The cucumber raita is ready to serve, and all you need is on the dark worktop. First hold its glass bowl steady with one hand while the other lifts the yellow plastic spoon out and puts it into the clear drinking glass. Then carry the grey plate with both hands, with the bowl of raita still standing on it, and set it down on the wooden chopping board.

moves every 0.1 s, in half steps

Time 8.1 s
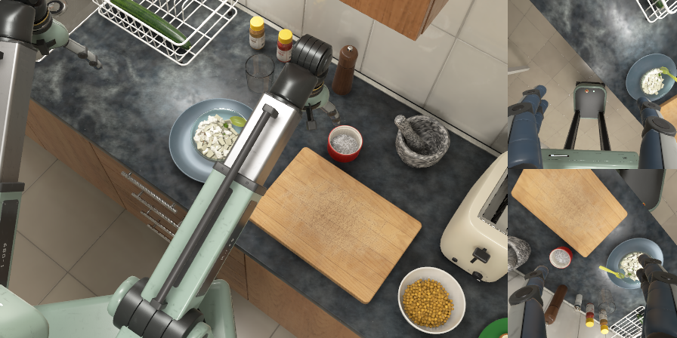C564 R523775409500600500401500486126t500425646i512574647m488574647e511723389 L394756433500600501599500514126t500575645i512426647m488426647e390706410

R498498500t500501500i500499500m500499500 L498498500t500499500i500501500m500501500
R499502502t500512500i500488500m500488500 L504504501t500488500i500512500m500512500
R498508509501502504500 L513512501500500498500i500512500m500512500
R498516515501502506500t500510499i500490499m500490499 L521522501499502496500t500490500i500511500m500511500
R499522521501504510500t500507499i500490499m500490499 L529528501500504494500t500493500i500511500m500511500
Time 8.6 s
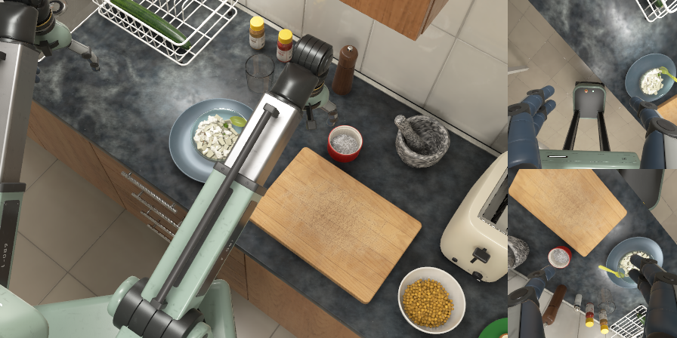C564 R523777410498600501401498486107t500437646i512561647m488561647e511724390 L396758433501600501599499514108t500563646i512438647m488438647e391707410

R498526525501506512500t500506500i500489500m500489500 L535534501500504494500t500494500i500511500m500511500
R499530529502508514500t500506500i500488500m500488500 L540540504500504492500t500494500i500511500m500511500
R498536533503510518500t500506500i500488500m500488500 L547546505499506490500t500494500i500511500m500511500
R499538537504510522500t500507500i500488500m500488500 L553554505501508487500t500493500i500511500m500511500
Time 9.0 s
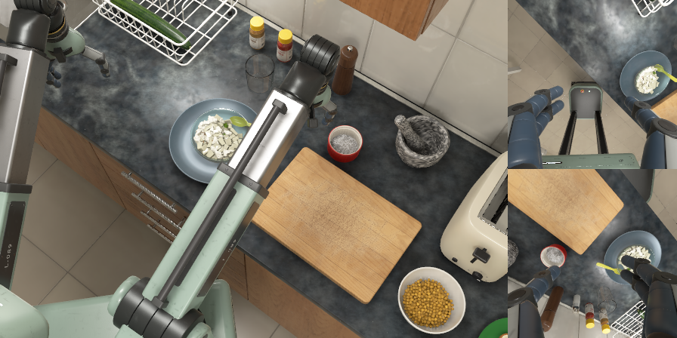C564 R523782414491600501401491490086t500445646i512548647m488548647e515729394 L402764434505600500599495511087t500556646i512452647m488452647e395713411

R498542540505512526500t500508500i500488500m500488500 L559556503500508485500t500492500i500511500m500511500
R500544539505514528500t500509500i500488500m500488500 L561560503500508484500t500491500i500512500m500512500
R497546538506514530500t500509500i500488500m500488500 L561562505499508482500t500491500i500512500m500512500
R497548538506514531500t500509500i500495500m500495500 L561564505501510479500t500491500i500505500m500505500
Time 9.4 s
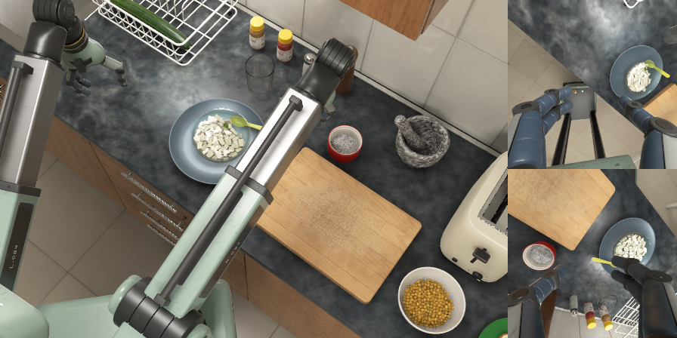C564 R523789421476597505403476497062t500455646i512533647m488533647e523736398 L413774434514599500599486507063t500546646i512465647m488465647e399722411

R497548536506514531500t500509500i500496500m500496500 L563562504501510479500t500492500i500506500m500506500
R496550534504516532500t500512500 L563562504501512479500t500489500
R496550532504516532500t500502500i500497500m500497500 L563562504501512479500t500499499i500502499m500502499
R495552530504516532500t500509498i500491498m500491498 L561564505501512479500t500493498i500507498m500507498
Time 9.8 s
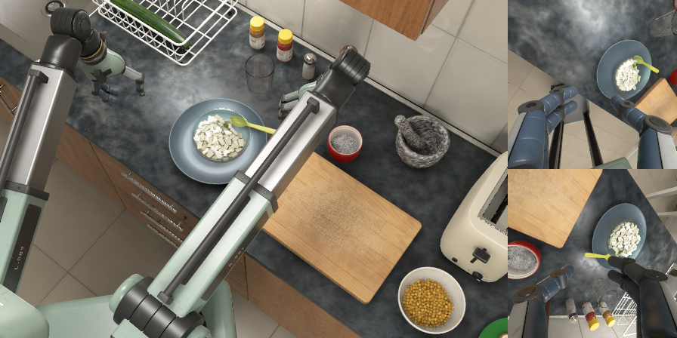C564 R522798427459591510409459505047t500466646i512530647m488530647e531746401 L424785435525597499597475500048t500536646i512471647m488471647e402732413

R494554526506514530500t500504499i500497499m500497499 L561564505501510479500t500495500i500501500m500501500
R494554524506514530500t500512498i500493499m500493499 L559564503499510482500t500492499i500504499m500504499
R491554523505512526500t500501501i500504501m500504501 L556564502499508482500t500487497i500508498m500508498
R490554519504512524500 L552562503500508484500t500499500i500498500m500498500
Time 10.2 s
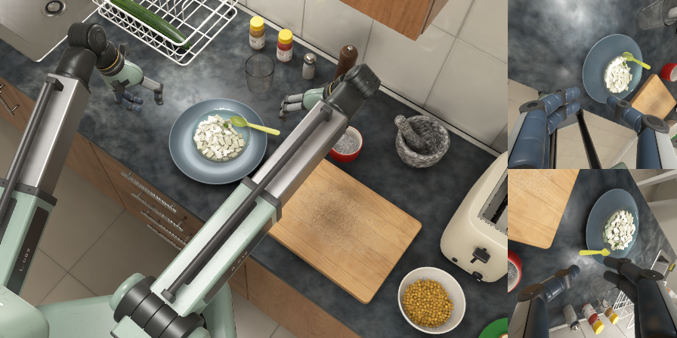C564 R521807432445582516418444510033t500474644i512524646m488524646e538758403 L434796436535594497594465495034t500527644i512476645m488476645e406743414

R489552515503510520500t500496501 L548558502500508485500i500495501m500495501
R489548513503508518500 L544556501501506487500
R490544511503506514500 L539554500501506489500i500497501m500497501
R489542507 L535550499501504489500
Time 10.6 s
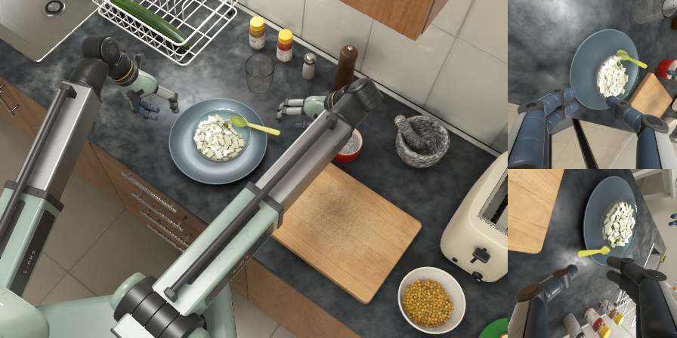C564 R519815434438576520425435513041t500470645i512528646m488528646e541768403 L442806436542591495590458491041t500529645i512471646m488471646e409752415

R489538505501502504500 L531546498
R488534503 L526542497499502494500
R490530502 L522540498
R492526502 L518536497
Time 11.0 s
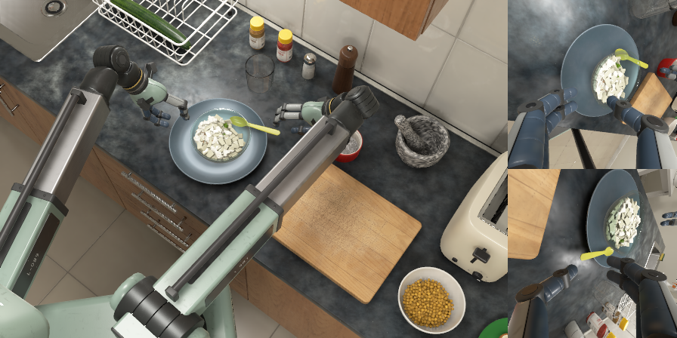C564 R517822435436574521427433513042t500470645i512529646m488529646e540774403 L447813436545589494589455490042t500529645i512471647m488471647e412760416

R492524502 L516530498
R492520502 L514524497502500500500
R494514501 L508516498
L504510499
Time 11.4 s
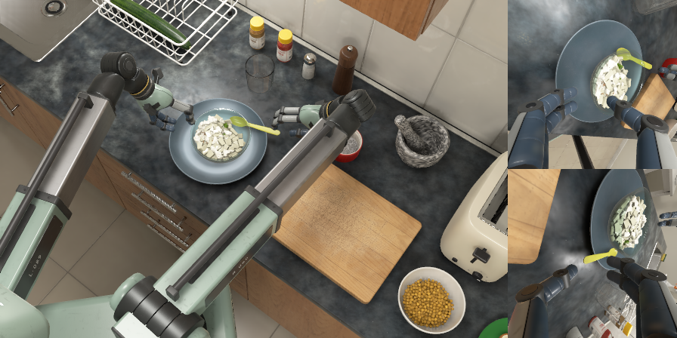C564 R517826436436574521427433513042t500470645i512529646m488529646e539777404 L450818436545589494588454489042t500529645i512471647m488471647e414764415

hold
hold
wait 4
R498496499 L496496499
hold
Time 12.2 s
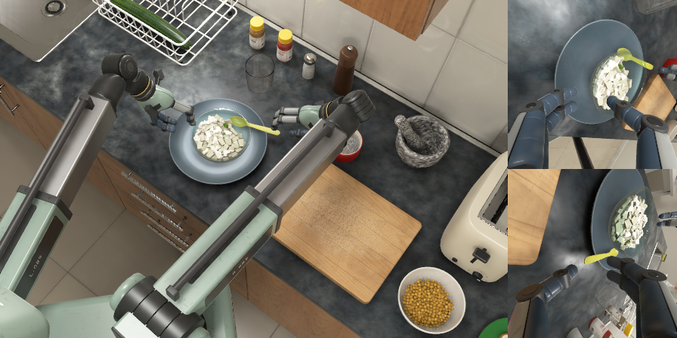C564 R516826436436574521427433513042t500470645i512529646m488529646e539778404 L450819436545589495588455489042t500529645i512471647m488471647e414764415

hold
hold
Rt500501500i500499500m500499500 L500500500t500499500i500501500m500501500
R496504501500502500500t500512500i500488500m500488500 L506512499t500496500i500505500m500505500
R492514502500504500500 L514526497
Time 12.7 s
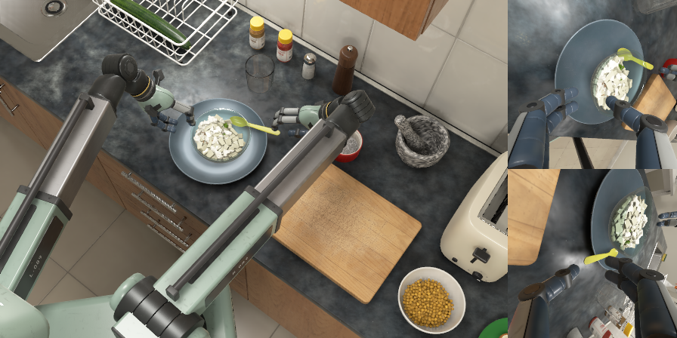C564 R516826436437574521427433514030t500476646i512523647m488523647e539778404 L451820436545589495588454489037t500527645i512473647m488473647e414765415

R488524503500506500500t500501500i500499500m500499500 L519536495t500496500i500505500m500505500
R486530503500506500500t500505499i500496499m500496499 L521540495t500496500i500505500m500505500
R485532506501506504500t500502500i500498500m500498500 L520536497t500496500i500505500m500505500
R483532506501504506500t500508498i500494499m500494499 L515530496t500496500i500505500m500505500
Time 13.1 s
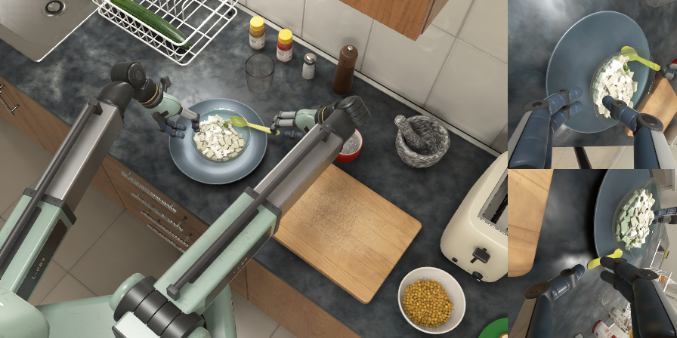C564 R514831436436574523428433516020t500481645i512518646m488518646e537782403 L454826435545589495588455489026t500522645i512479647m488479647e417770415

R483526506503504512500t500509497i500493498m500493498 Lt500496500i500505500m500505500
R483518506506502515500t500501500i500499500m500499500 L502506500500500500500t500496500i500505500m500505500
R485512506507500519500t500502500i500498500m500498500 Lt500496500i500505500m500505500
R487506505506500517500t500496502i500502501m500502501 Lt500496500i500505500m500505500
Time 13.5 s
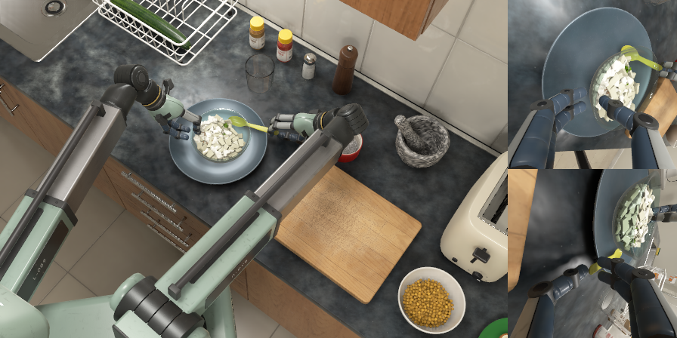C564 R512835438431567526434426515012t500486644i512515646m488515646e538788403 L455828435545589495588455489016t500518645i512485647m488485647e418772415

R491502504506500515500 Lt500496500i500505500m500505500
R492502502505500513500 Lt500496500i500505500m500505500
Lt500496501i500505500m500505500
Lt500496501i500505500m500505500
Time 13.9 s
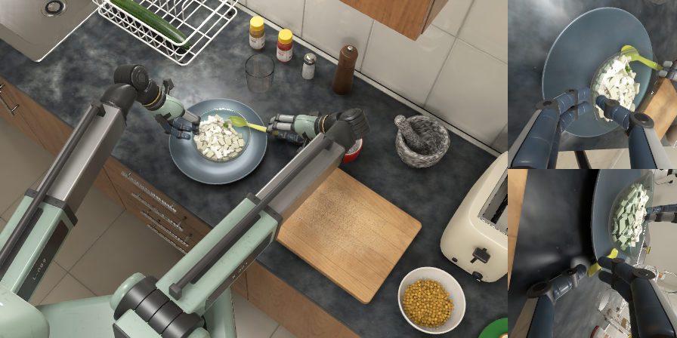C564 R511835438426562528439422513016t500483645i512516646m488516646e539792403 L455828435545589495588455489006t500513646i512490647m488490647e418772415

Lt500501500i500505500m500505500
R498496500 Lt500501500i500506500m500506500
Li500506500m500506500
Li500506500m500506500
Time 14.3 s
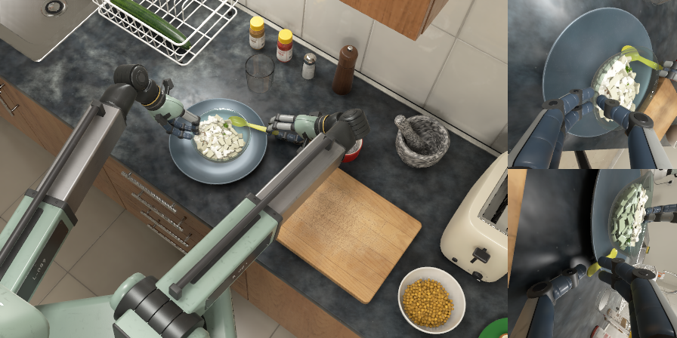C564 R511835438426561528439421513016t500483645i512516646m488516646e540792403 L455828435545589495588455489002t500514646i512495648m488495648e418772415

Lt500495498i500503498m500503498
Lt500490496i500507496m500507496
Lt500486495i500509495m500509495
Rt500504500i500496500m500496500 Lt500487495
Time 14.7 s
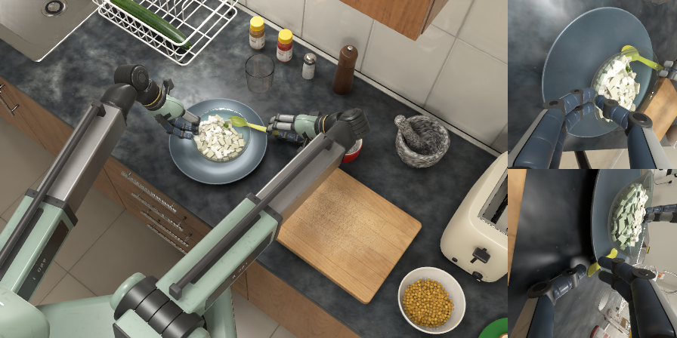C564 R511835438426561528439421513016t500483645i512516646m488516646e540792403 L455828435545589495588455489000t500512646i512496647m488496647e418772415

hold
Rt500504500
Rt500504500i500496500m500496500
Rt500504500i500496500m500496500
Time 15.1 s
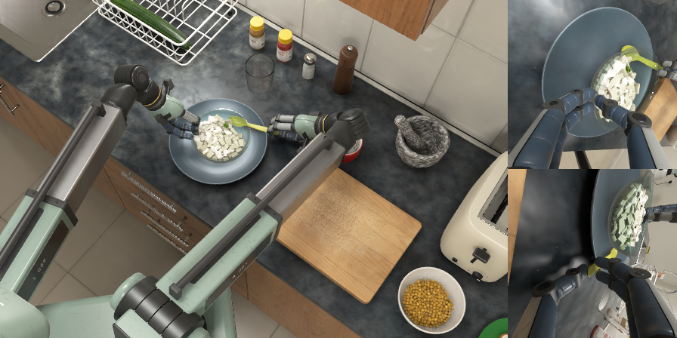C564 R511835438426561528439421513006t500488645i512511646m488511646e540792403 L455828435545589495589455489000t500512646i512496647m488496647e418772415

Rt500504500i500496500m500496500
Rt500504500i500496500m500496500
Rt500502500i500496500m500496500
Ri500499500m500499500
Rt500505497i500497498m500497498
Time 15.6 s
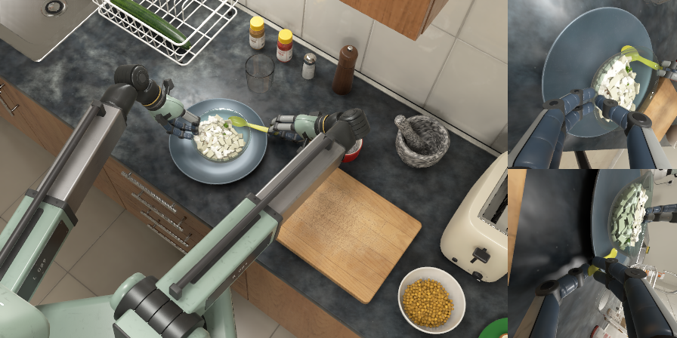C564 R511835438426561528439421513001t500490646i512508647m488509647e540792403 L455828435545589495589455489000t500512646i512496647m488496647e418772415

Rt500509495i500495497m500494497
Rt500511495i500493497m500492497
Rt500510496m500492497
R506488500t500509496
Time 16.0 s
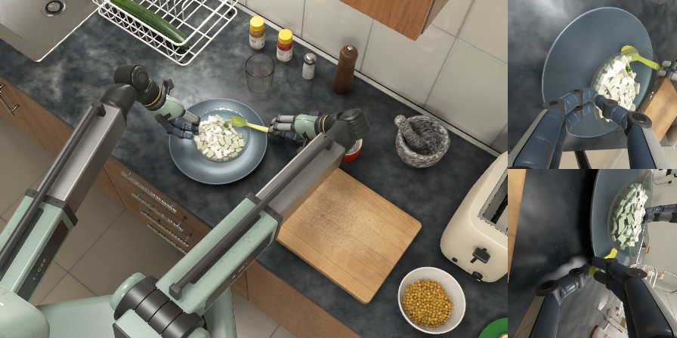C564 R511835438426561528440421513000t500492645i512507646m488509646e540792403 L455828435545589495589455489000t500512646i512496647m488496647e418772415

R516476500m500491496
R530460503
R538446503t500505498i500497499m500494498
R537426507m500495498
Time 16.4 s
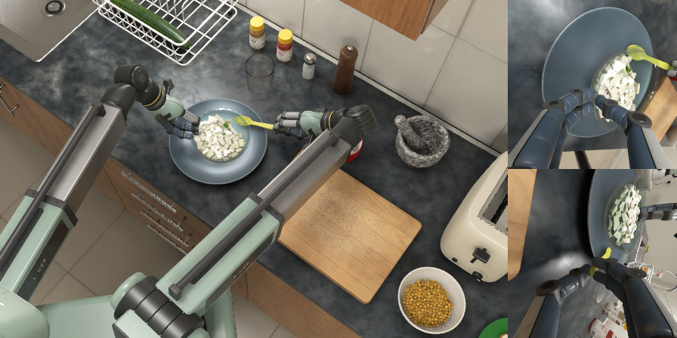C564 R515830439426561528440421513000t500493645i512507646m488507646e543788403 L455828435545589495589455489000t500512646i512496647m488496647e418772415

R530406511500502498500t500505498
R514388515497510497500t500506497i500495498
R499378519492520492500
R488374519489530488500
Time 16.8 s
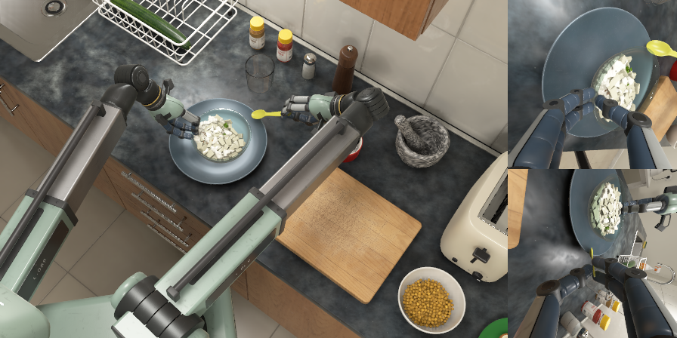C564 R519814441429563530439423517000t500494644i512507646m488507646e545773404 L455828435545589495589455489000t500512646i512496647m488496647e418772415

R483372523486536485500t500505498i500494498m500495498
R479376530485542483500m500494498
R474382542485546481500
R467398558485546481500
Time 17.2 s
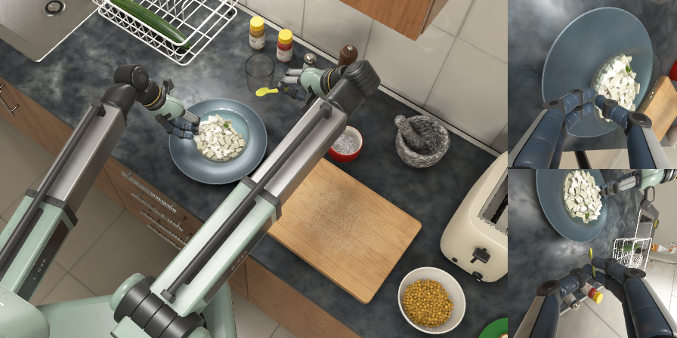C564 R516794446443572538438431537000t500494644i512507646m488507646e535752403 L455828435545589495589455489000t500512646i512496647m488496647e418772415

R463418572485544483500i500494497
R459444581488538485500t500506497
R459466583491532488500m500494497
R462482576493524489500
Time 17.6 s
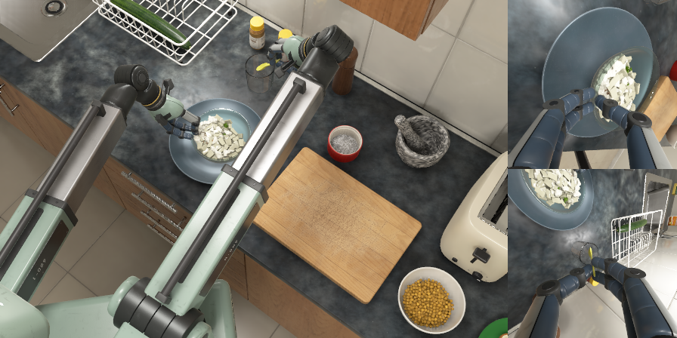C564 R511783459459580543442440556000t500494644i512506646m488506646e522739411 L455828435545589495589455489000t500512646i512496647m488496647e418772415

R466492569494518493500
R471498557
R477500547
R485500531
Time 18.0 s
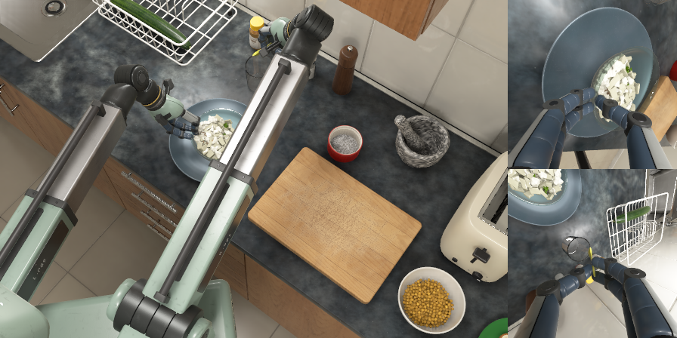C564 R506783469465583544445444562000t500494644i512506646m488506646e516737420 L455828435545589495589455489000t500512646i512496647m488496647e418772415

hold
hold
hold
hold
R496512499497502495500
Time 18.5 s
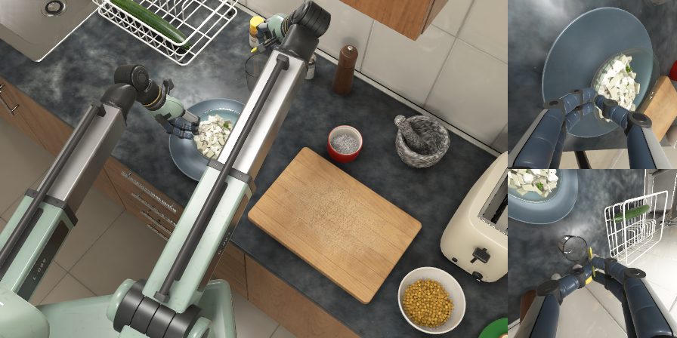C564 R505783471465583544445444562000t500494644i512506646m488506646e515737422 L455828435545589495589455489000t500512646i512496647m488496647e418772415

R496528499491504490500
R494550500489504488500
R496564499491502490500
R498574499
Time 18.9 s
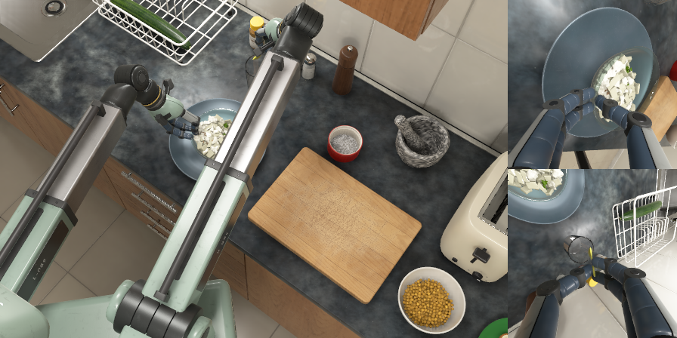C564 R505790471470586541444450566000t500494644i512506646m488506646e512741424 L455828435545589495589455489000t500512646i512496647m488496647e418772415

R498576499
R497572497
R498564499
R498556499
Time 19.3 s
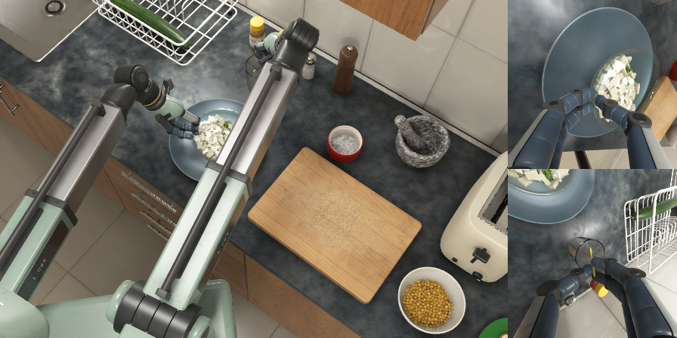C564 R505802471471587540443451566000t500494644i512506646m488506646e511751424 L455828435545589495589455489000t500512646i512496647m488496647e418772415

R500548498
R500538498
R500528498
hold
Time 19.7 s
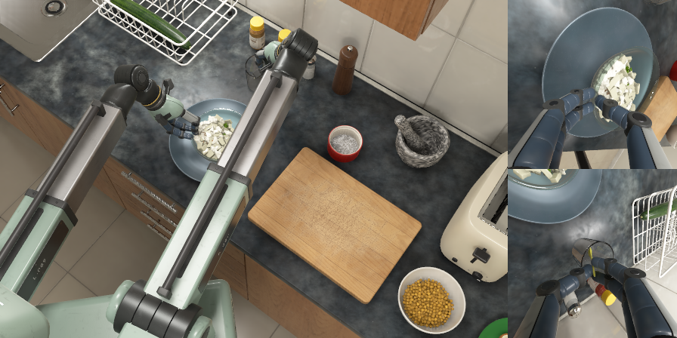C564 R505810471471587540443451566000t500494644i512506646m488506646e512758424 L455828435545589495589455489000t500512646i512496647m488496647e418772415

R498506499
Rt500504499m500495498
Rt500503499i500495498m500496498
hold
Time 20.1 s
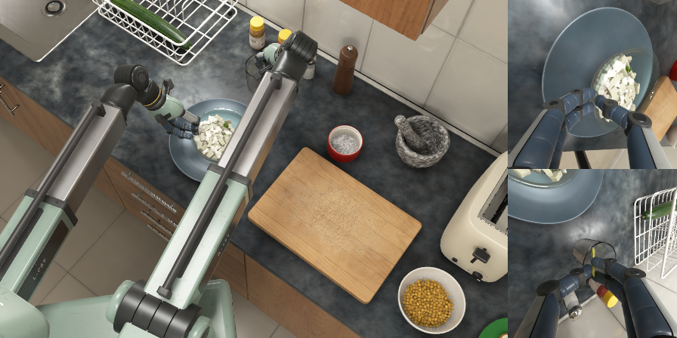C564 R505811471471587540443451566000t500493645i512506646m488506646e511759424 L455828435545589495589455489000t500512646i512496647m488496647e418772415

Rt500504499i500496498
Rt500502499i500498499m500498499
Rt500500499i500499500m500499500
Rt500498500i500502500m500502500
Rt500496500i500504500m500504500
Rt500492500i500509500m500509500
Rt500492501
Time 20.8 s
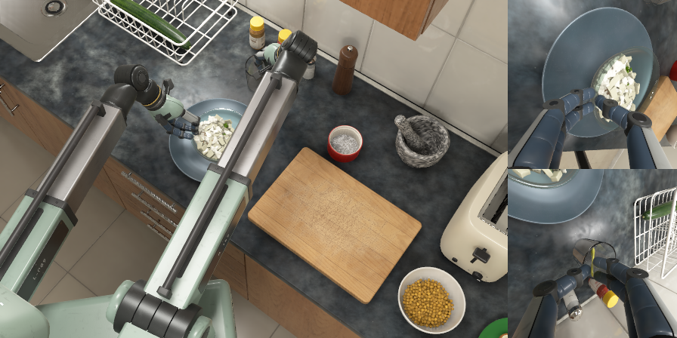C564 R505811471471587540443451566005t500488645i512510646m488510646e511759424 L455828435545589495589455489000t500512646i512496647m488496647e418772415

Rm500506501
hold
R500492498
R500484494
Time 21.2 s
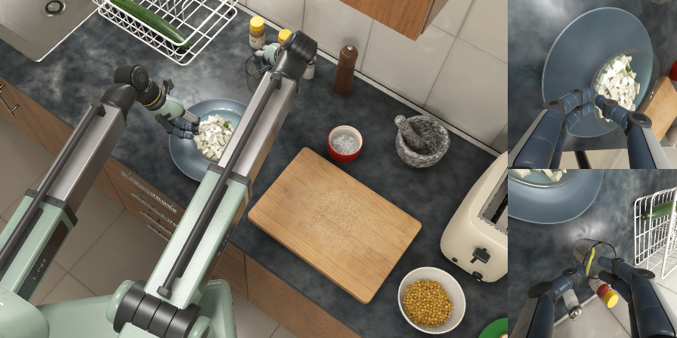C564 R505811471471587540443451566016t500483645i512516646m488516646e511759424 L455828435545589495589455489000t500512646i512496647m488496647e418772415

R503472487
R505456480
R509446477i500501501
R509438479
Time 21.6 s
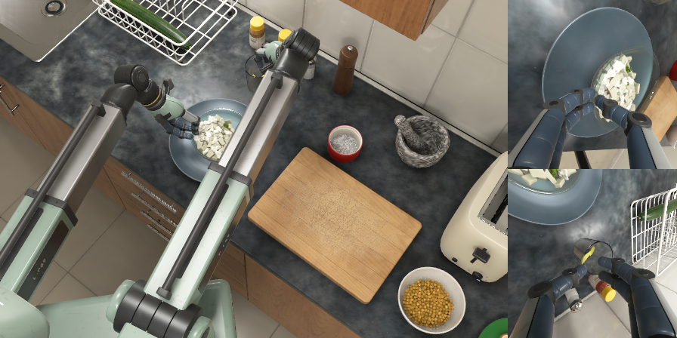C564 R506805469471587540443451566016t500483646i512516646m488516647e512754421 L455828435545589495589455489000t500512646i512496647m488496647e418772415

R506448484
R502466491
hold
hold
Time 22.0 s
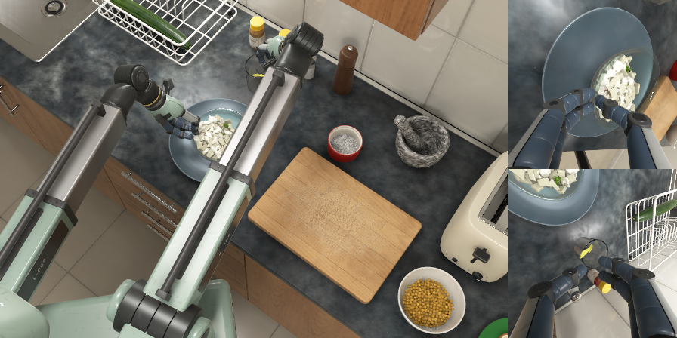C564 R507799467471587540443451566017t500483646i512517647m488516647e513748420 L455828435545589495589455489000t500512646i512496647m488496647e418772415

R498496499
hold
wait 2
R499500482500496500500 Lt500494498i500505498m500505498
R501502463502492500500 Lt500501500i500501500m500501500
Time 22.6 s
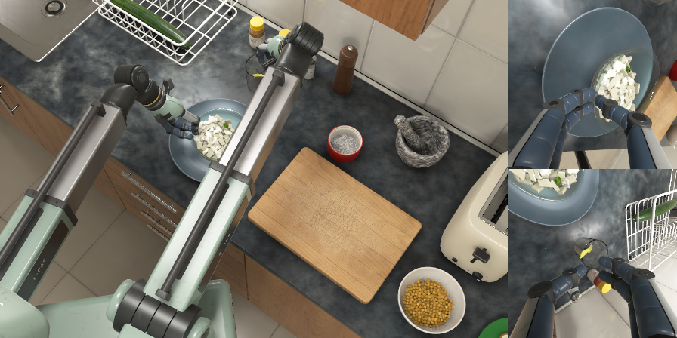C564 R507799466471587540443451566017t500483646i512517647m488516647e513748419 L455828435545589495589455489000t500512646i512496647m488496647e418772415

R502506437504484501500 Lt500502500i500498500m500498500
R502508421506474500500 L498496499t500504500i500496500m500496500
R505516406509464502500 L494486500t500508499i500488499m500488499
R504526396511454501500 L486474502i500488499m500488499
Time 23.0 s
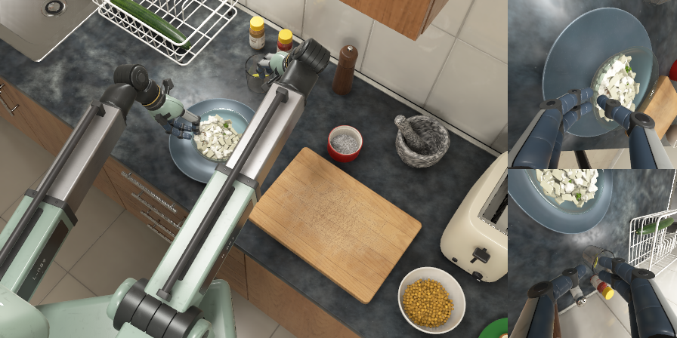C564 R507800455466586539435449556017t500483646i512517647m488516647e515751409 L455827435545589495588455489008t500517646i512491647m488492647e418772415

R505540389513448501500 L470466506499502496500t500502500i500491500m500491500
R501552392513446501500 L457466511498504492500t500498500i500496500m500496500
R499566407511450501500 L442476517498506484500i500499500m500499500
R497574422508456500500 L434490523496508478500
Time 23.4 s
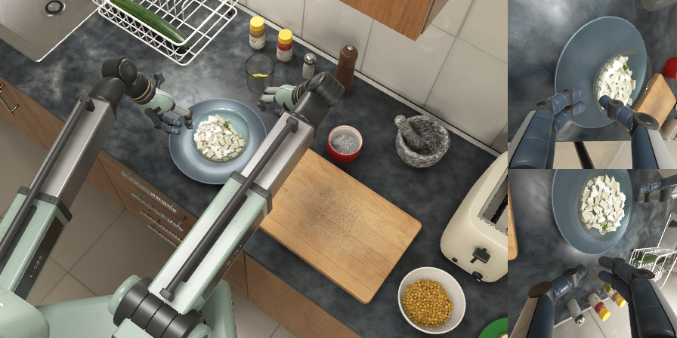C564 R508809437455583533423445532017t500483646i512517647m488516647e521759396 L449822437548587493587451488018t500518645i512483647m488483646e412768417

R495578441506468500500 L432502524496508476500
R493576456504478499500 L438512524496510476500
R494570470 L451520519496508478500
R493562479 L464528513497506482500
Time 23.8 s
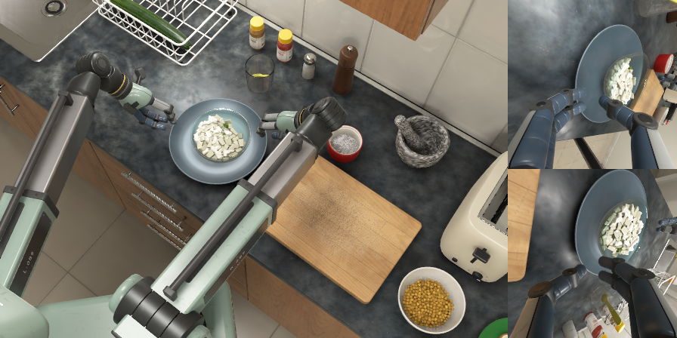C564 R507821428450582529419444518017t500483646i512517647m488516647e522770391 L439824440559580489579440485018t500518645i512483646m488483646e398773423

R495552487 L479532507497504488500
R495542489 L493530504
R497526495500500500500 L498520500
R497512497
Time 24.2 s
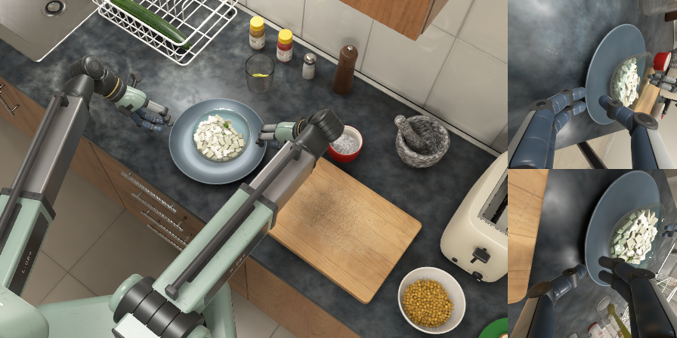C564 R506829427450582528419444517017t500483646i512517647m488516647e521776389 L437829441563577486575436485018t500518645i512483646m488483646e394779425

hold
hold
R496510499 L504510499502500500500
R492522502 L510522498
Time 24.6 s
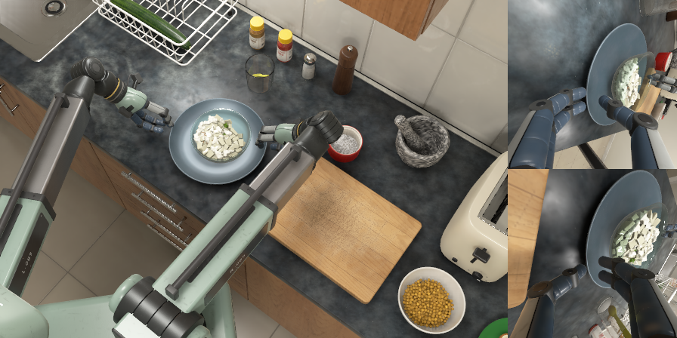C564 R506831426450582528419444517017t500483646i512517647m488516647e521777389 L437830441563577487575436484018t500518645i512483646m488483646e394780425

R484532502501500504500 L515534496501500496500
R481534505502500510500 L519538495498500490500
R476528504504500517500 L523532494496500483500
R476518504504500522500 L524520496496500478500
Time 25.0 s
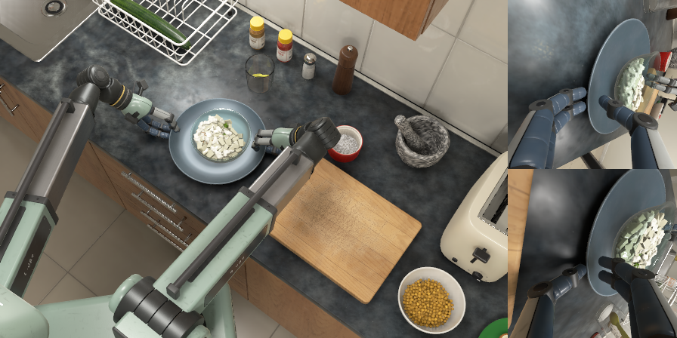C564 R503836427445578529422439516017t500483646i512517647m488516647e521783390 L441836440567573486571431485018t500518645i512483646m488483646e395786425

R478510504504500524500 L519510495496500476500
R482502503503500520500 L514504497496500478500
R490500501503500514500
hold
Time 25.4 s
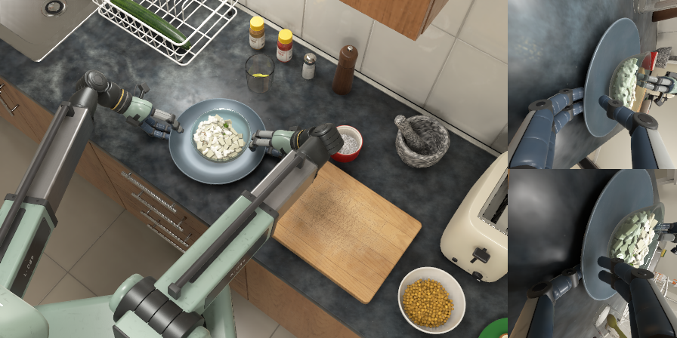C564 R500837428437571531429431515017t500482646i512516647m488516647e523788390 L443836440574565485564424486018t500518645i512483647m488483646e393791425

Ri500501500 L505502497i500501500
hold
Lm500501500
Ri500502500
Ri500495500m500495500 Lt500495500i500501500m500499500
Li500500499
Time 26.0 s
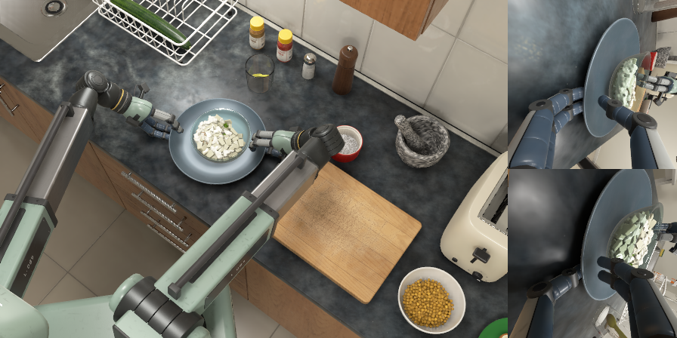C564 R500837428437571531430431515015t500482646i512514647m488514647e524788389 L443836440575565485564424486016t500516645i512483647m488483647e393792425

Rm500495500 Lt500495500i500500499
Ri500495500m500495500 Lt500495500i500501500
Ri500495500m500495500 Lt500495500i500499500
Ri500495500m500495500 Lt500495500
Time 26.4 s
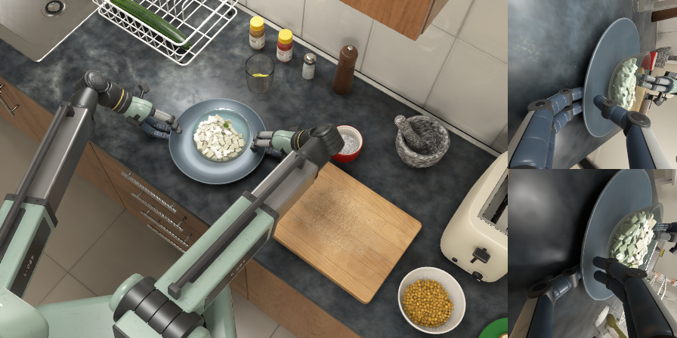C564 R500837428437571531430431515009t500482646i512508647m488508647e524788389 L443836440575565485563424486010t500509645i512482646m488483646e393791425

Ri500499500m500499500 Lt500495500
Rt500506498i500497498m500497498 Lt500498499i500502500m500502500
Rt500514494i500492495m500492495 Lt500493496i500507498m500507498
Rt500521491i500486493m500486493 Lt500487491i500513495m500513495
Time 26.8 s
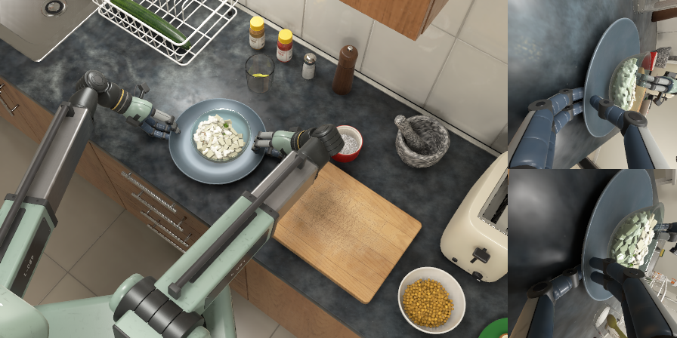C564 R500837428437571531430431515001t500484645i512503644m488502644e524788389 L443836440574565485564424486002t500503643i512484646m488484646e393792425

Rt500521490i500488494m500488494 Lt500484490i500516494m500516494
Rt500520490 Lm500514494
R496492501i500489494m500492496 L505496497i500515494m500515494
R496488501 L505492497
R494480501t500520490 L505484497
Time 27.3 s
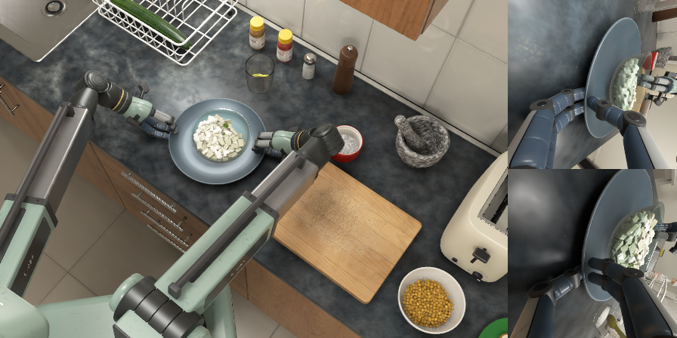C564 R500837428437571531430430515000t500485644i512502644m488501643e524788389 L443836440574565485564424486000t500501641i512486645m488486645e393792425

R494472500i500489495 L505474497t500488494
R494462500 L503462497t500489494
R494454500 L503454497
R494452500 L503452497
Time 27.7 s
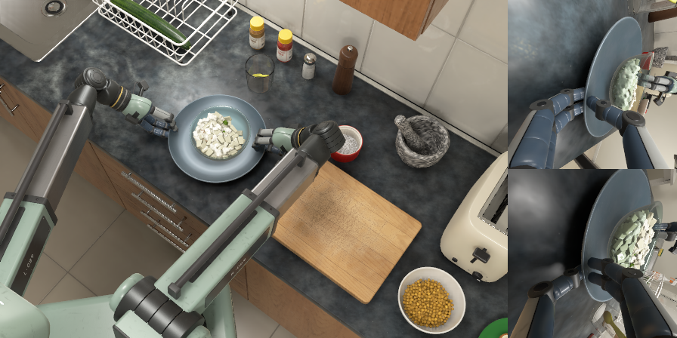C564 R500833428437571531430431515000t500485644i512501644m488501643e524785389 L443832440575565485563424487000t500500641i512485645m488485646e393788425

R494454500 L505454497
R494464500 L505462497
R496476499
hold
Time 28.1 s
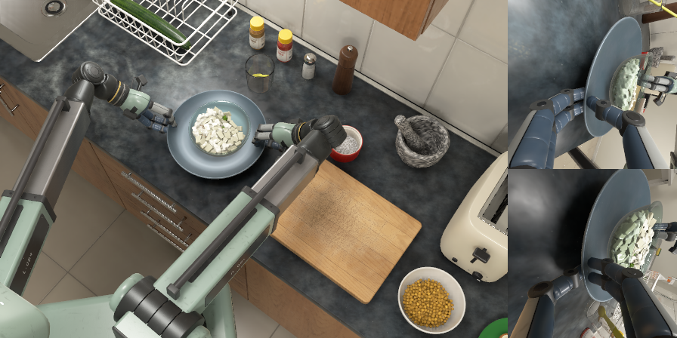C564 R500827428437571531430431515000t500485644i512501644m488500643e523780389 L443827440575565485563424487000t500500641i512485645m488485646e393784425

hold
R494492500 L503492497
hold
R495492497 L505492497
R501494489t500521490m500493497 L512492489
R512494481500502500500 L522492480500502498500
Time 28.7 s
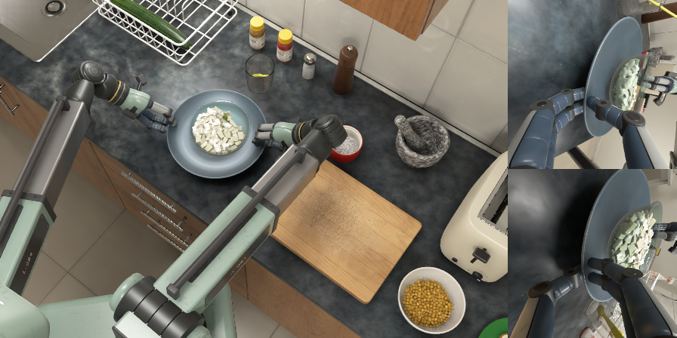C564 R501827427437571531430430515000t500485644i512501644m488501643e524780389 L444827440575565485563424487000t500500641i512485645m488485646e393784425

R521494468 L534492471
R530492457500504500500 L542492462500504498500
R538492447 L552492454500506500500
R546494439500506500500 L561492447500508500500
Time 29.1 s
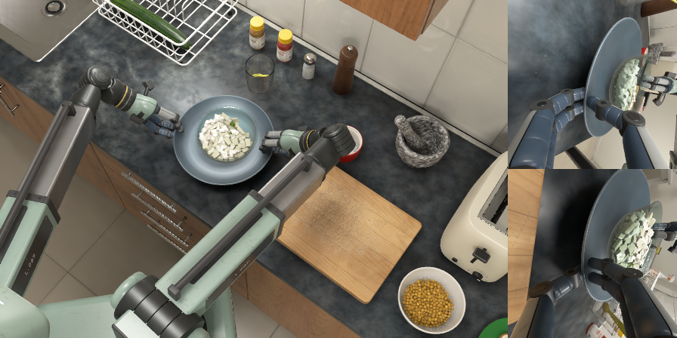C564 R506827421437571532430430517000t500485644i512501644m488501643e527780383 L449827435575564483563423486000t500500641i512485645m488485646e398784421

R554494428500506500500 L569492441500508500500
R562494420500508500500 L577492437500510498500
R568494412500510498500 L586494432500512498500
R576494408500512498500 L594494430500512498500
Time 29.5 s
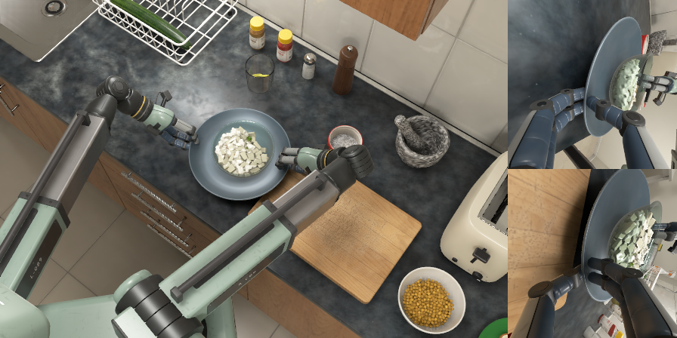C564 R516827409439571535431430520000t500485644i512501644m488501643e535780371 L460827426574564480562424483000t500500641i512485645m488485646e408784414

R579494405500514498500 L597492429500514498500
R581494407500514500500 L602492430500514498500
R583494406500512500500 L604492432500514500500
R584494410500512500500 L605492434500514500500
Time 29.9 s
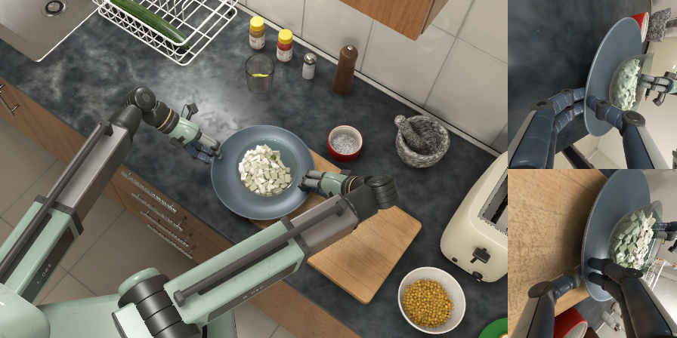C564 R531827394442571540433430525000t500485644i512501644m488501643e545780357 L476827415572564474561424478000t500500641i512485645m488485646e422784408

R584494416500512500500 L606492438500514498500
R583494423500512498500 L603492443500512498500
R581494430500510498500 L600492447500512498500
R577492437500508498500 L595492451500510498500t500490494m500517493
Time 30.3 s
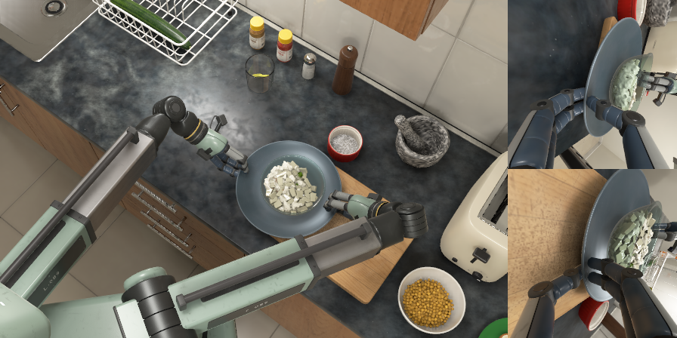C564 R545827381445571544435430530000t500485644i512501644m488501643e556780344 L492827406570565469559424474000t500500641i512485645m488485646e437784403

R572492444500506500500 L590492456500508498500
R568492452500506500500 L582492458500506498500
R561494457 L575492462
R555496463 L567492462500504498500
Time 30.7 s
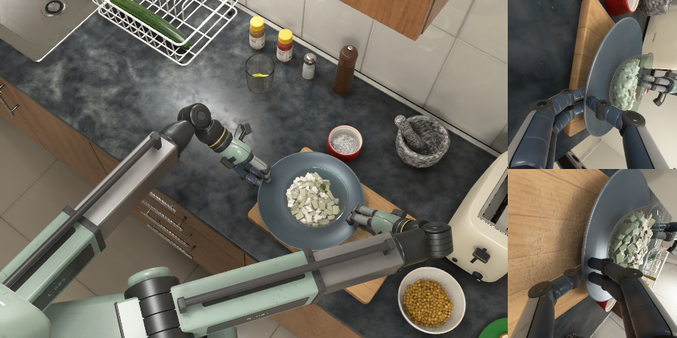C564 R558827372446571546436430532000t500485644i512501644m488501643e566780337 L506827399568564466558424472000t500500641i512485645m488485646e449784400

R546500470 L557496467
R537506476500500498500 L548502471
R525514483 L534512479
R512520491 L521518486
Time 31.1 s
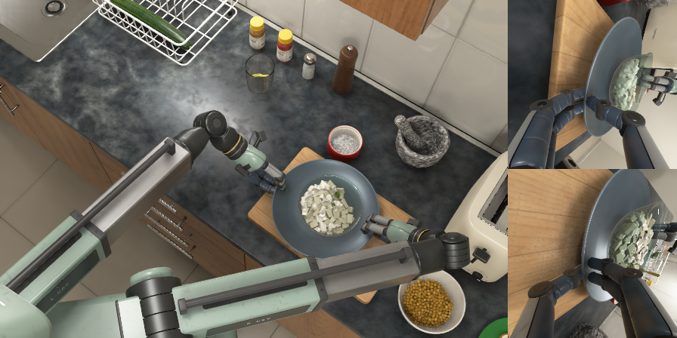C564 R565829368447571546436430533000t500485644i512501644m488501643e573781333 L514828395568564465557423471000t500500641i512485645m488485646e456785397

R501520498 L510518491
R496514501 L505514495
R494506501 L503506495
R494502501
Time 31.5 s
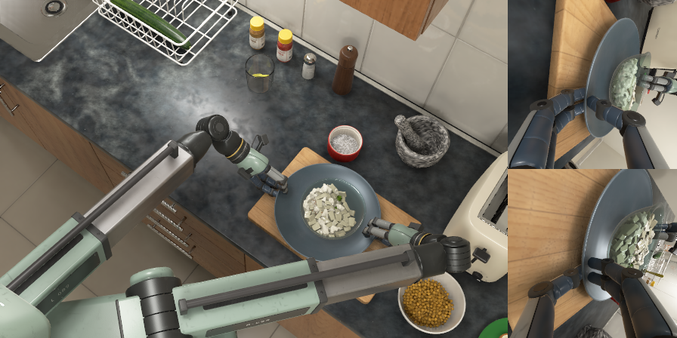C564 R566832367447571546436430533000t500485645i512502644m488500643e575784333 L514831394568564466557423471000t500501642i512486645m488486645e457788396

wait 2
Rt500511496i500494497m500497499 Lt500494497i500507497m500507497
Rt500499500i500499500m500499500 Lt500499500i500499500m500499500
Rt500498500i500502500m500502500 Lt500502500i500498500m500498500
Rt500497500i500503500m500503500 Lt500502500i500498500m500498500
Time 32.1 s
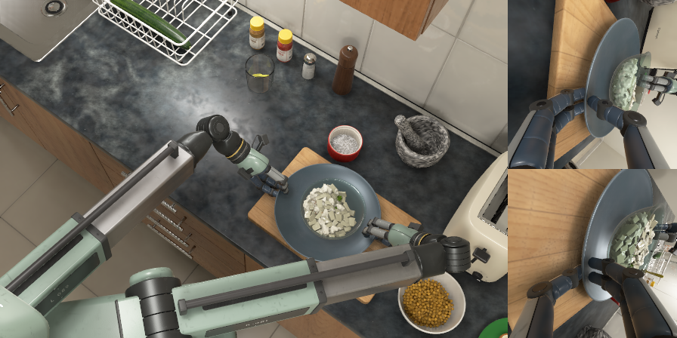C564 R566832367447571546436430533002t500483644i512503644m488501644e575784333 L515831394568565466557424471000t500503642i512485645m488485646e457787396

L503504497t500502500
Li500498500
R500500500 L500504498m500498500
R507500496t500497501 L492504502500500498500
R516498492 L483502506i500497500
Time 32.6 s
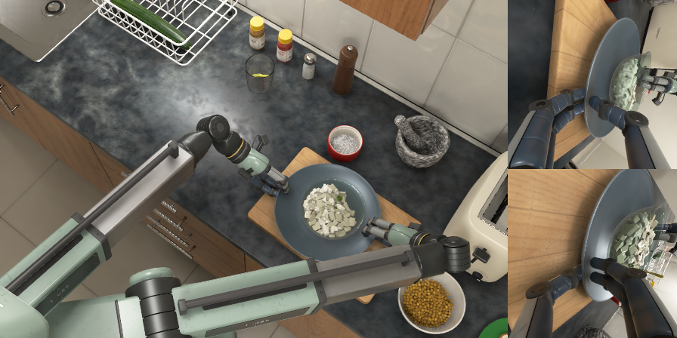C564 R566832367447571546436430532004t500484644i512505644m488504644e575785333 L515831394568565466557424471002t500504642i512485645m488485645e457787396

R525494485t500496501 L472500511m500497501
R529482484 L465488517m500496501
R529466484t500496502 L465470517i500496501
R522460488t500500501m500497498 L472462513
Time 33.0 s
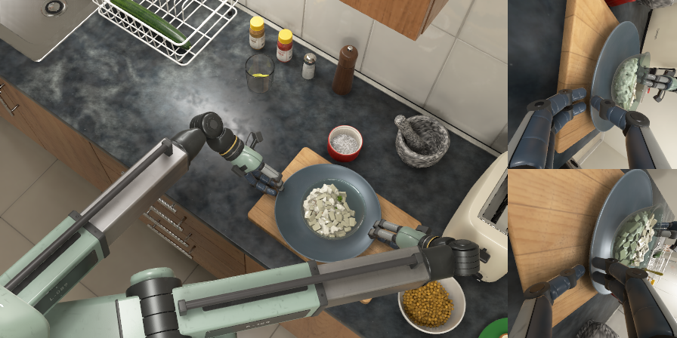C564 R571830365447571546436431533009t500480645i512507645m488505644e579783331 L510830396569564466557423471005t500505643i512483645m488483646e453786398

R513468493t500505500i500498499m500498499 Lt500505500i500502500m500502500
Ri500506501m500507501 L490484502t500508502i500504501m500503500
Rt500503500i500508502m500509503 Lt500509503i500503501
Ri500508502m500509502 Lt500506502m500501501
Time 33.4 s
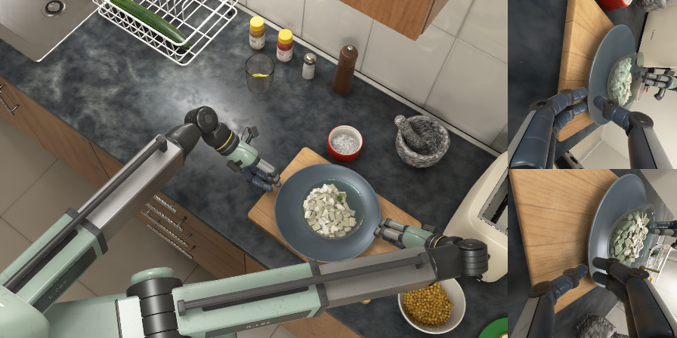C564 R573826364447571546436431533008t500484645i512510645m488509645e581780330 L508826397569564466557423471009t500511644i512485646m488485646e451783398

Rm500506501 Lt500504502
R498494500t500494500i500508501m500509501 L498494500t500509501i500494501m500494501
R503474497497500495500t500482500i500519501m500519501 L495476503t500520500i500482500m500482500
R509450496493500487500t500474500i500527500m500524501 L487454507t500526500i500477500m500477500
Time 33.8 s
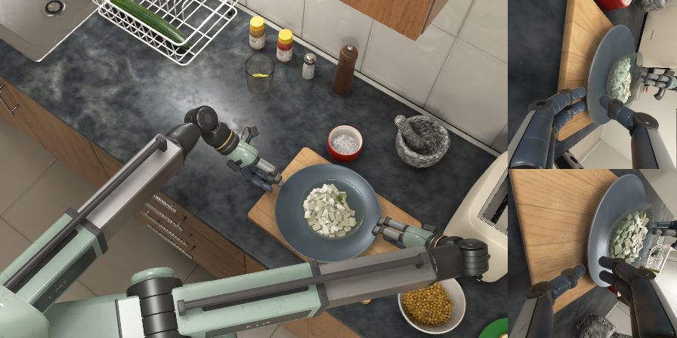C564 R573826364447571546435431533025t500478646i512520647m488520646e581779330 L508825397569564465557423471026t500522646i512479647m488479647e451783398

R513428493490500478500t500478500i500523500m500523500 L482434509t500522500i500478500m500478500
R513420493487500472500 L478422510
R513422493486500471500 L478420510
R513426495487500472500 L478422510
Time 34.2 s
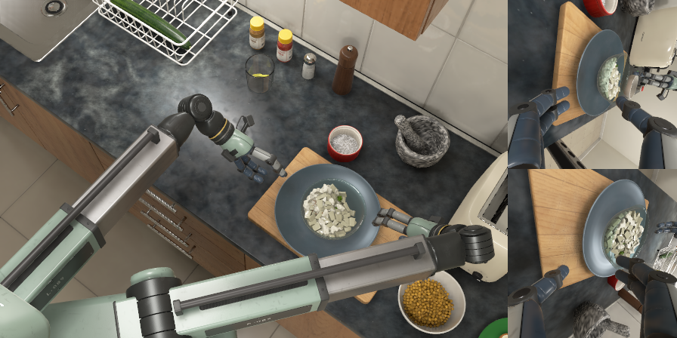C564 R576814362458581541427443537069t500456646i512542647m488542647e577764332 L505814399569564466557423471068t500544646i512458647m488458647e449773399

R513432495487500474500m500501500 L480430509
R511436493488500478500 L484438508
R509442494491500482500 L486448508
R507450496493500487500 L487456505
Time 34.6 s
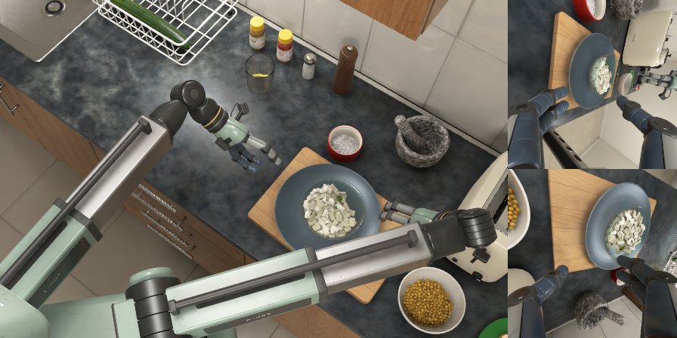C564 R578804361469588535420456541070t500456646i512543647m488543647e573752333 L503803400569564466557423471070t500544646i512458647m488457647e446764400

R505468497496500491500 L491470504
R502482500
hold
hold
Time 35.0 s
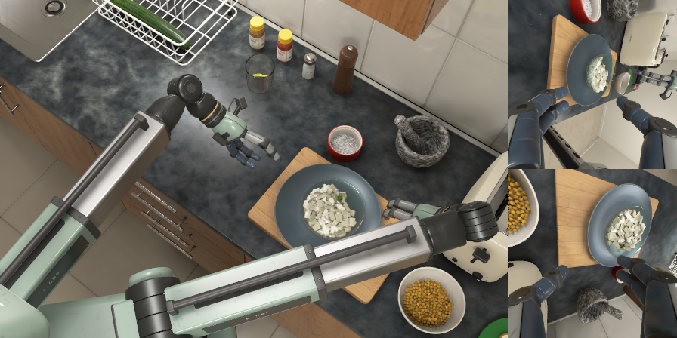C564 R579800361472590533418460541070t500456646i512543647m488543647e572748334 L502800401569564466557423471070t500544646i512458647m488457647e446761401

hold
hold
hold
hold
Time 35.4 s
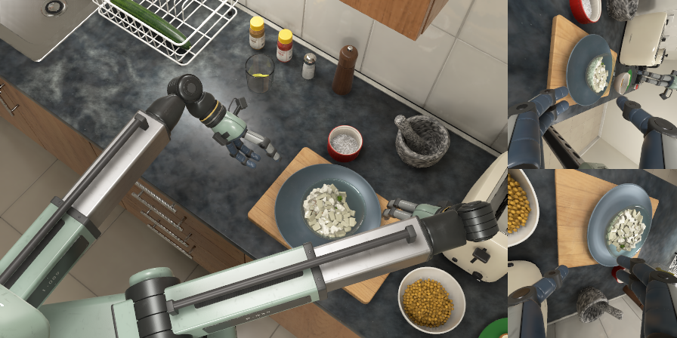C564 R579800361472590533418460541070t500456646i512543647m488543647e572748334 L502800401569564466557423471070t500544646i512458647m488457647e446761401

hold
hold
hold
hold
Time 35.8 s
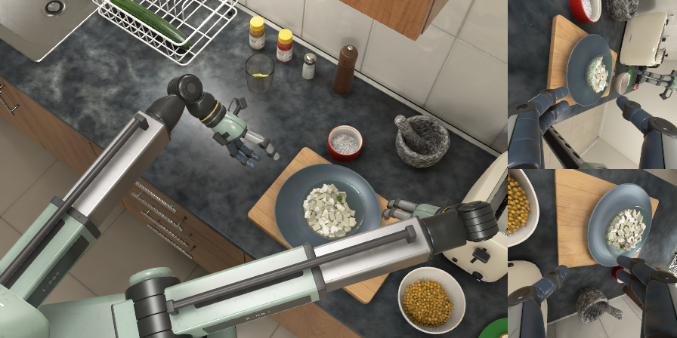C564 R579800361472590533418460541070t500456646i512543647m488543647e572748334 L502800401569564466557423471070t500544646i512458647m488457647e446761401

done
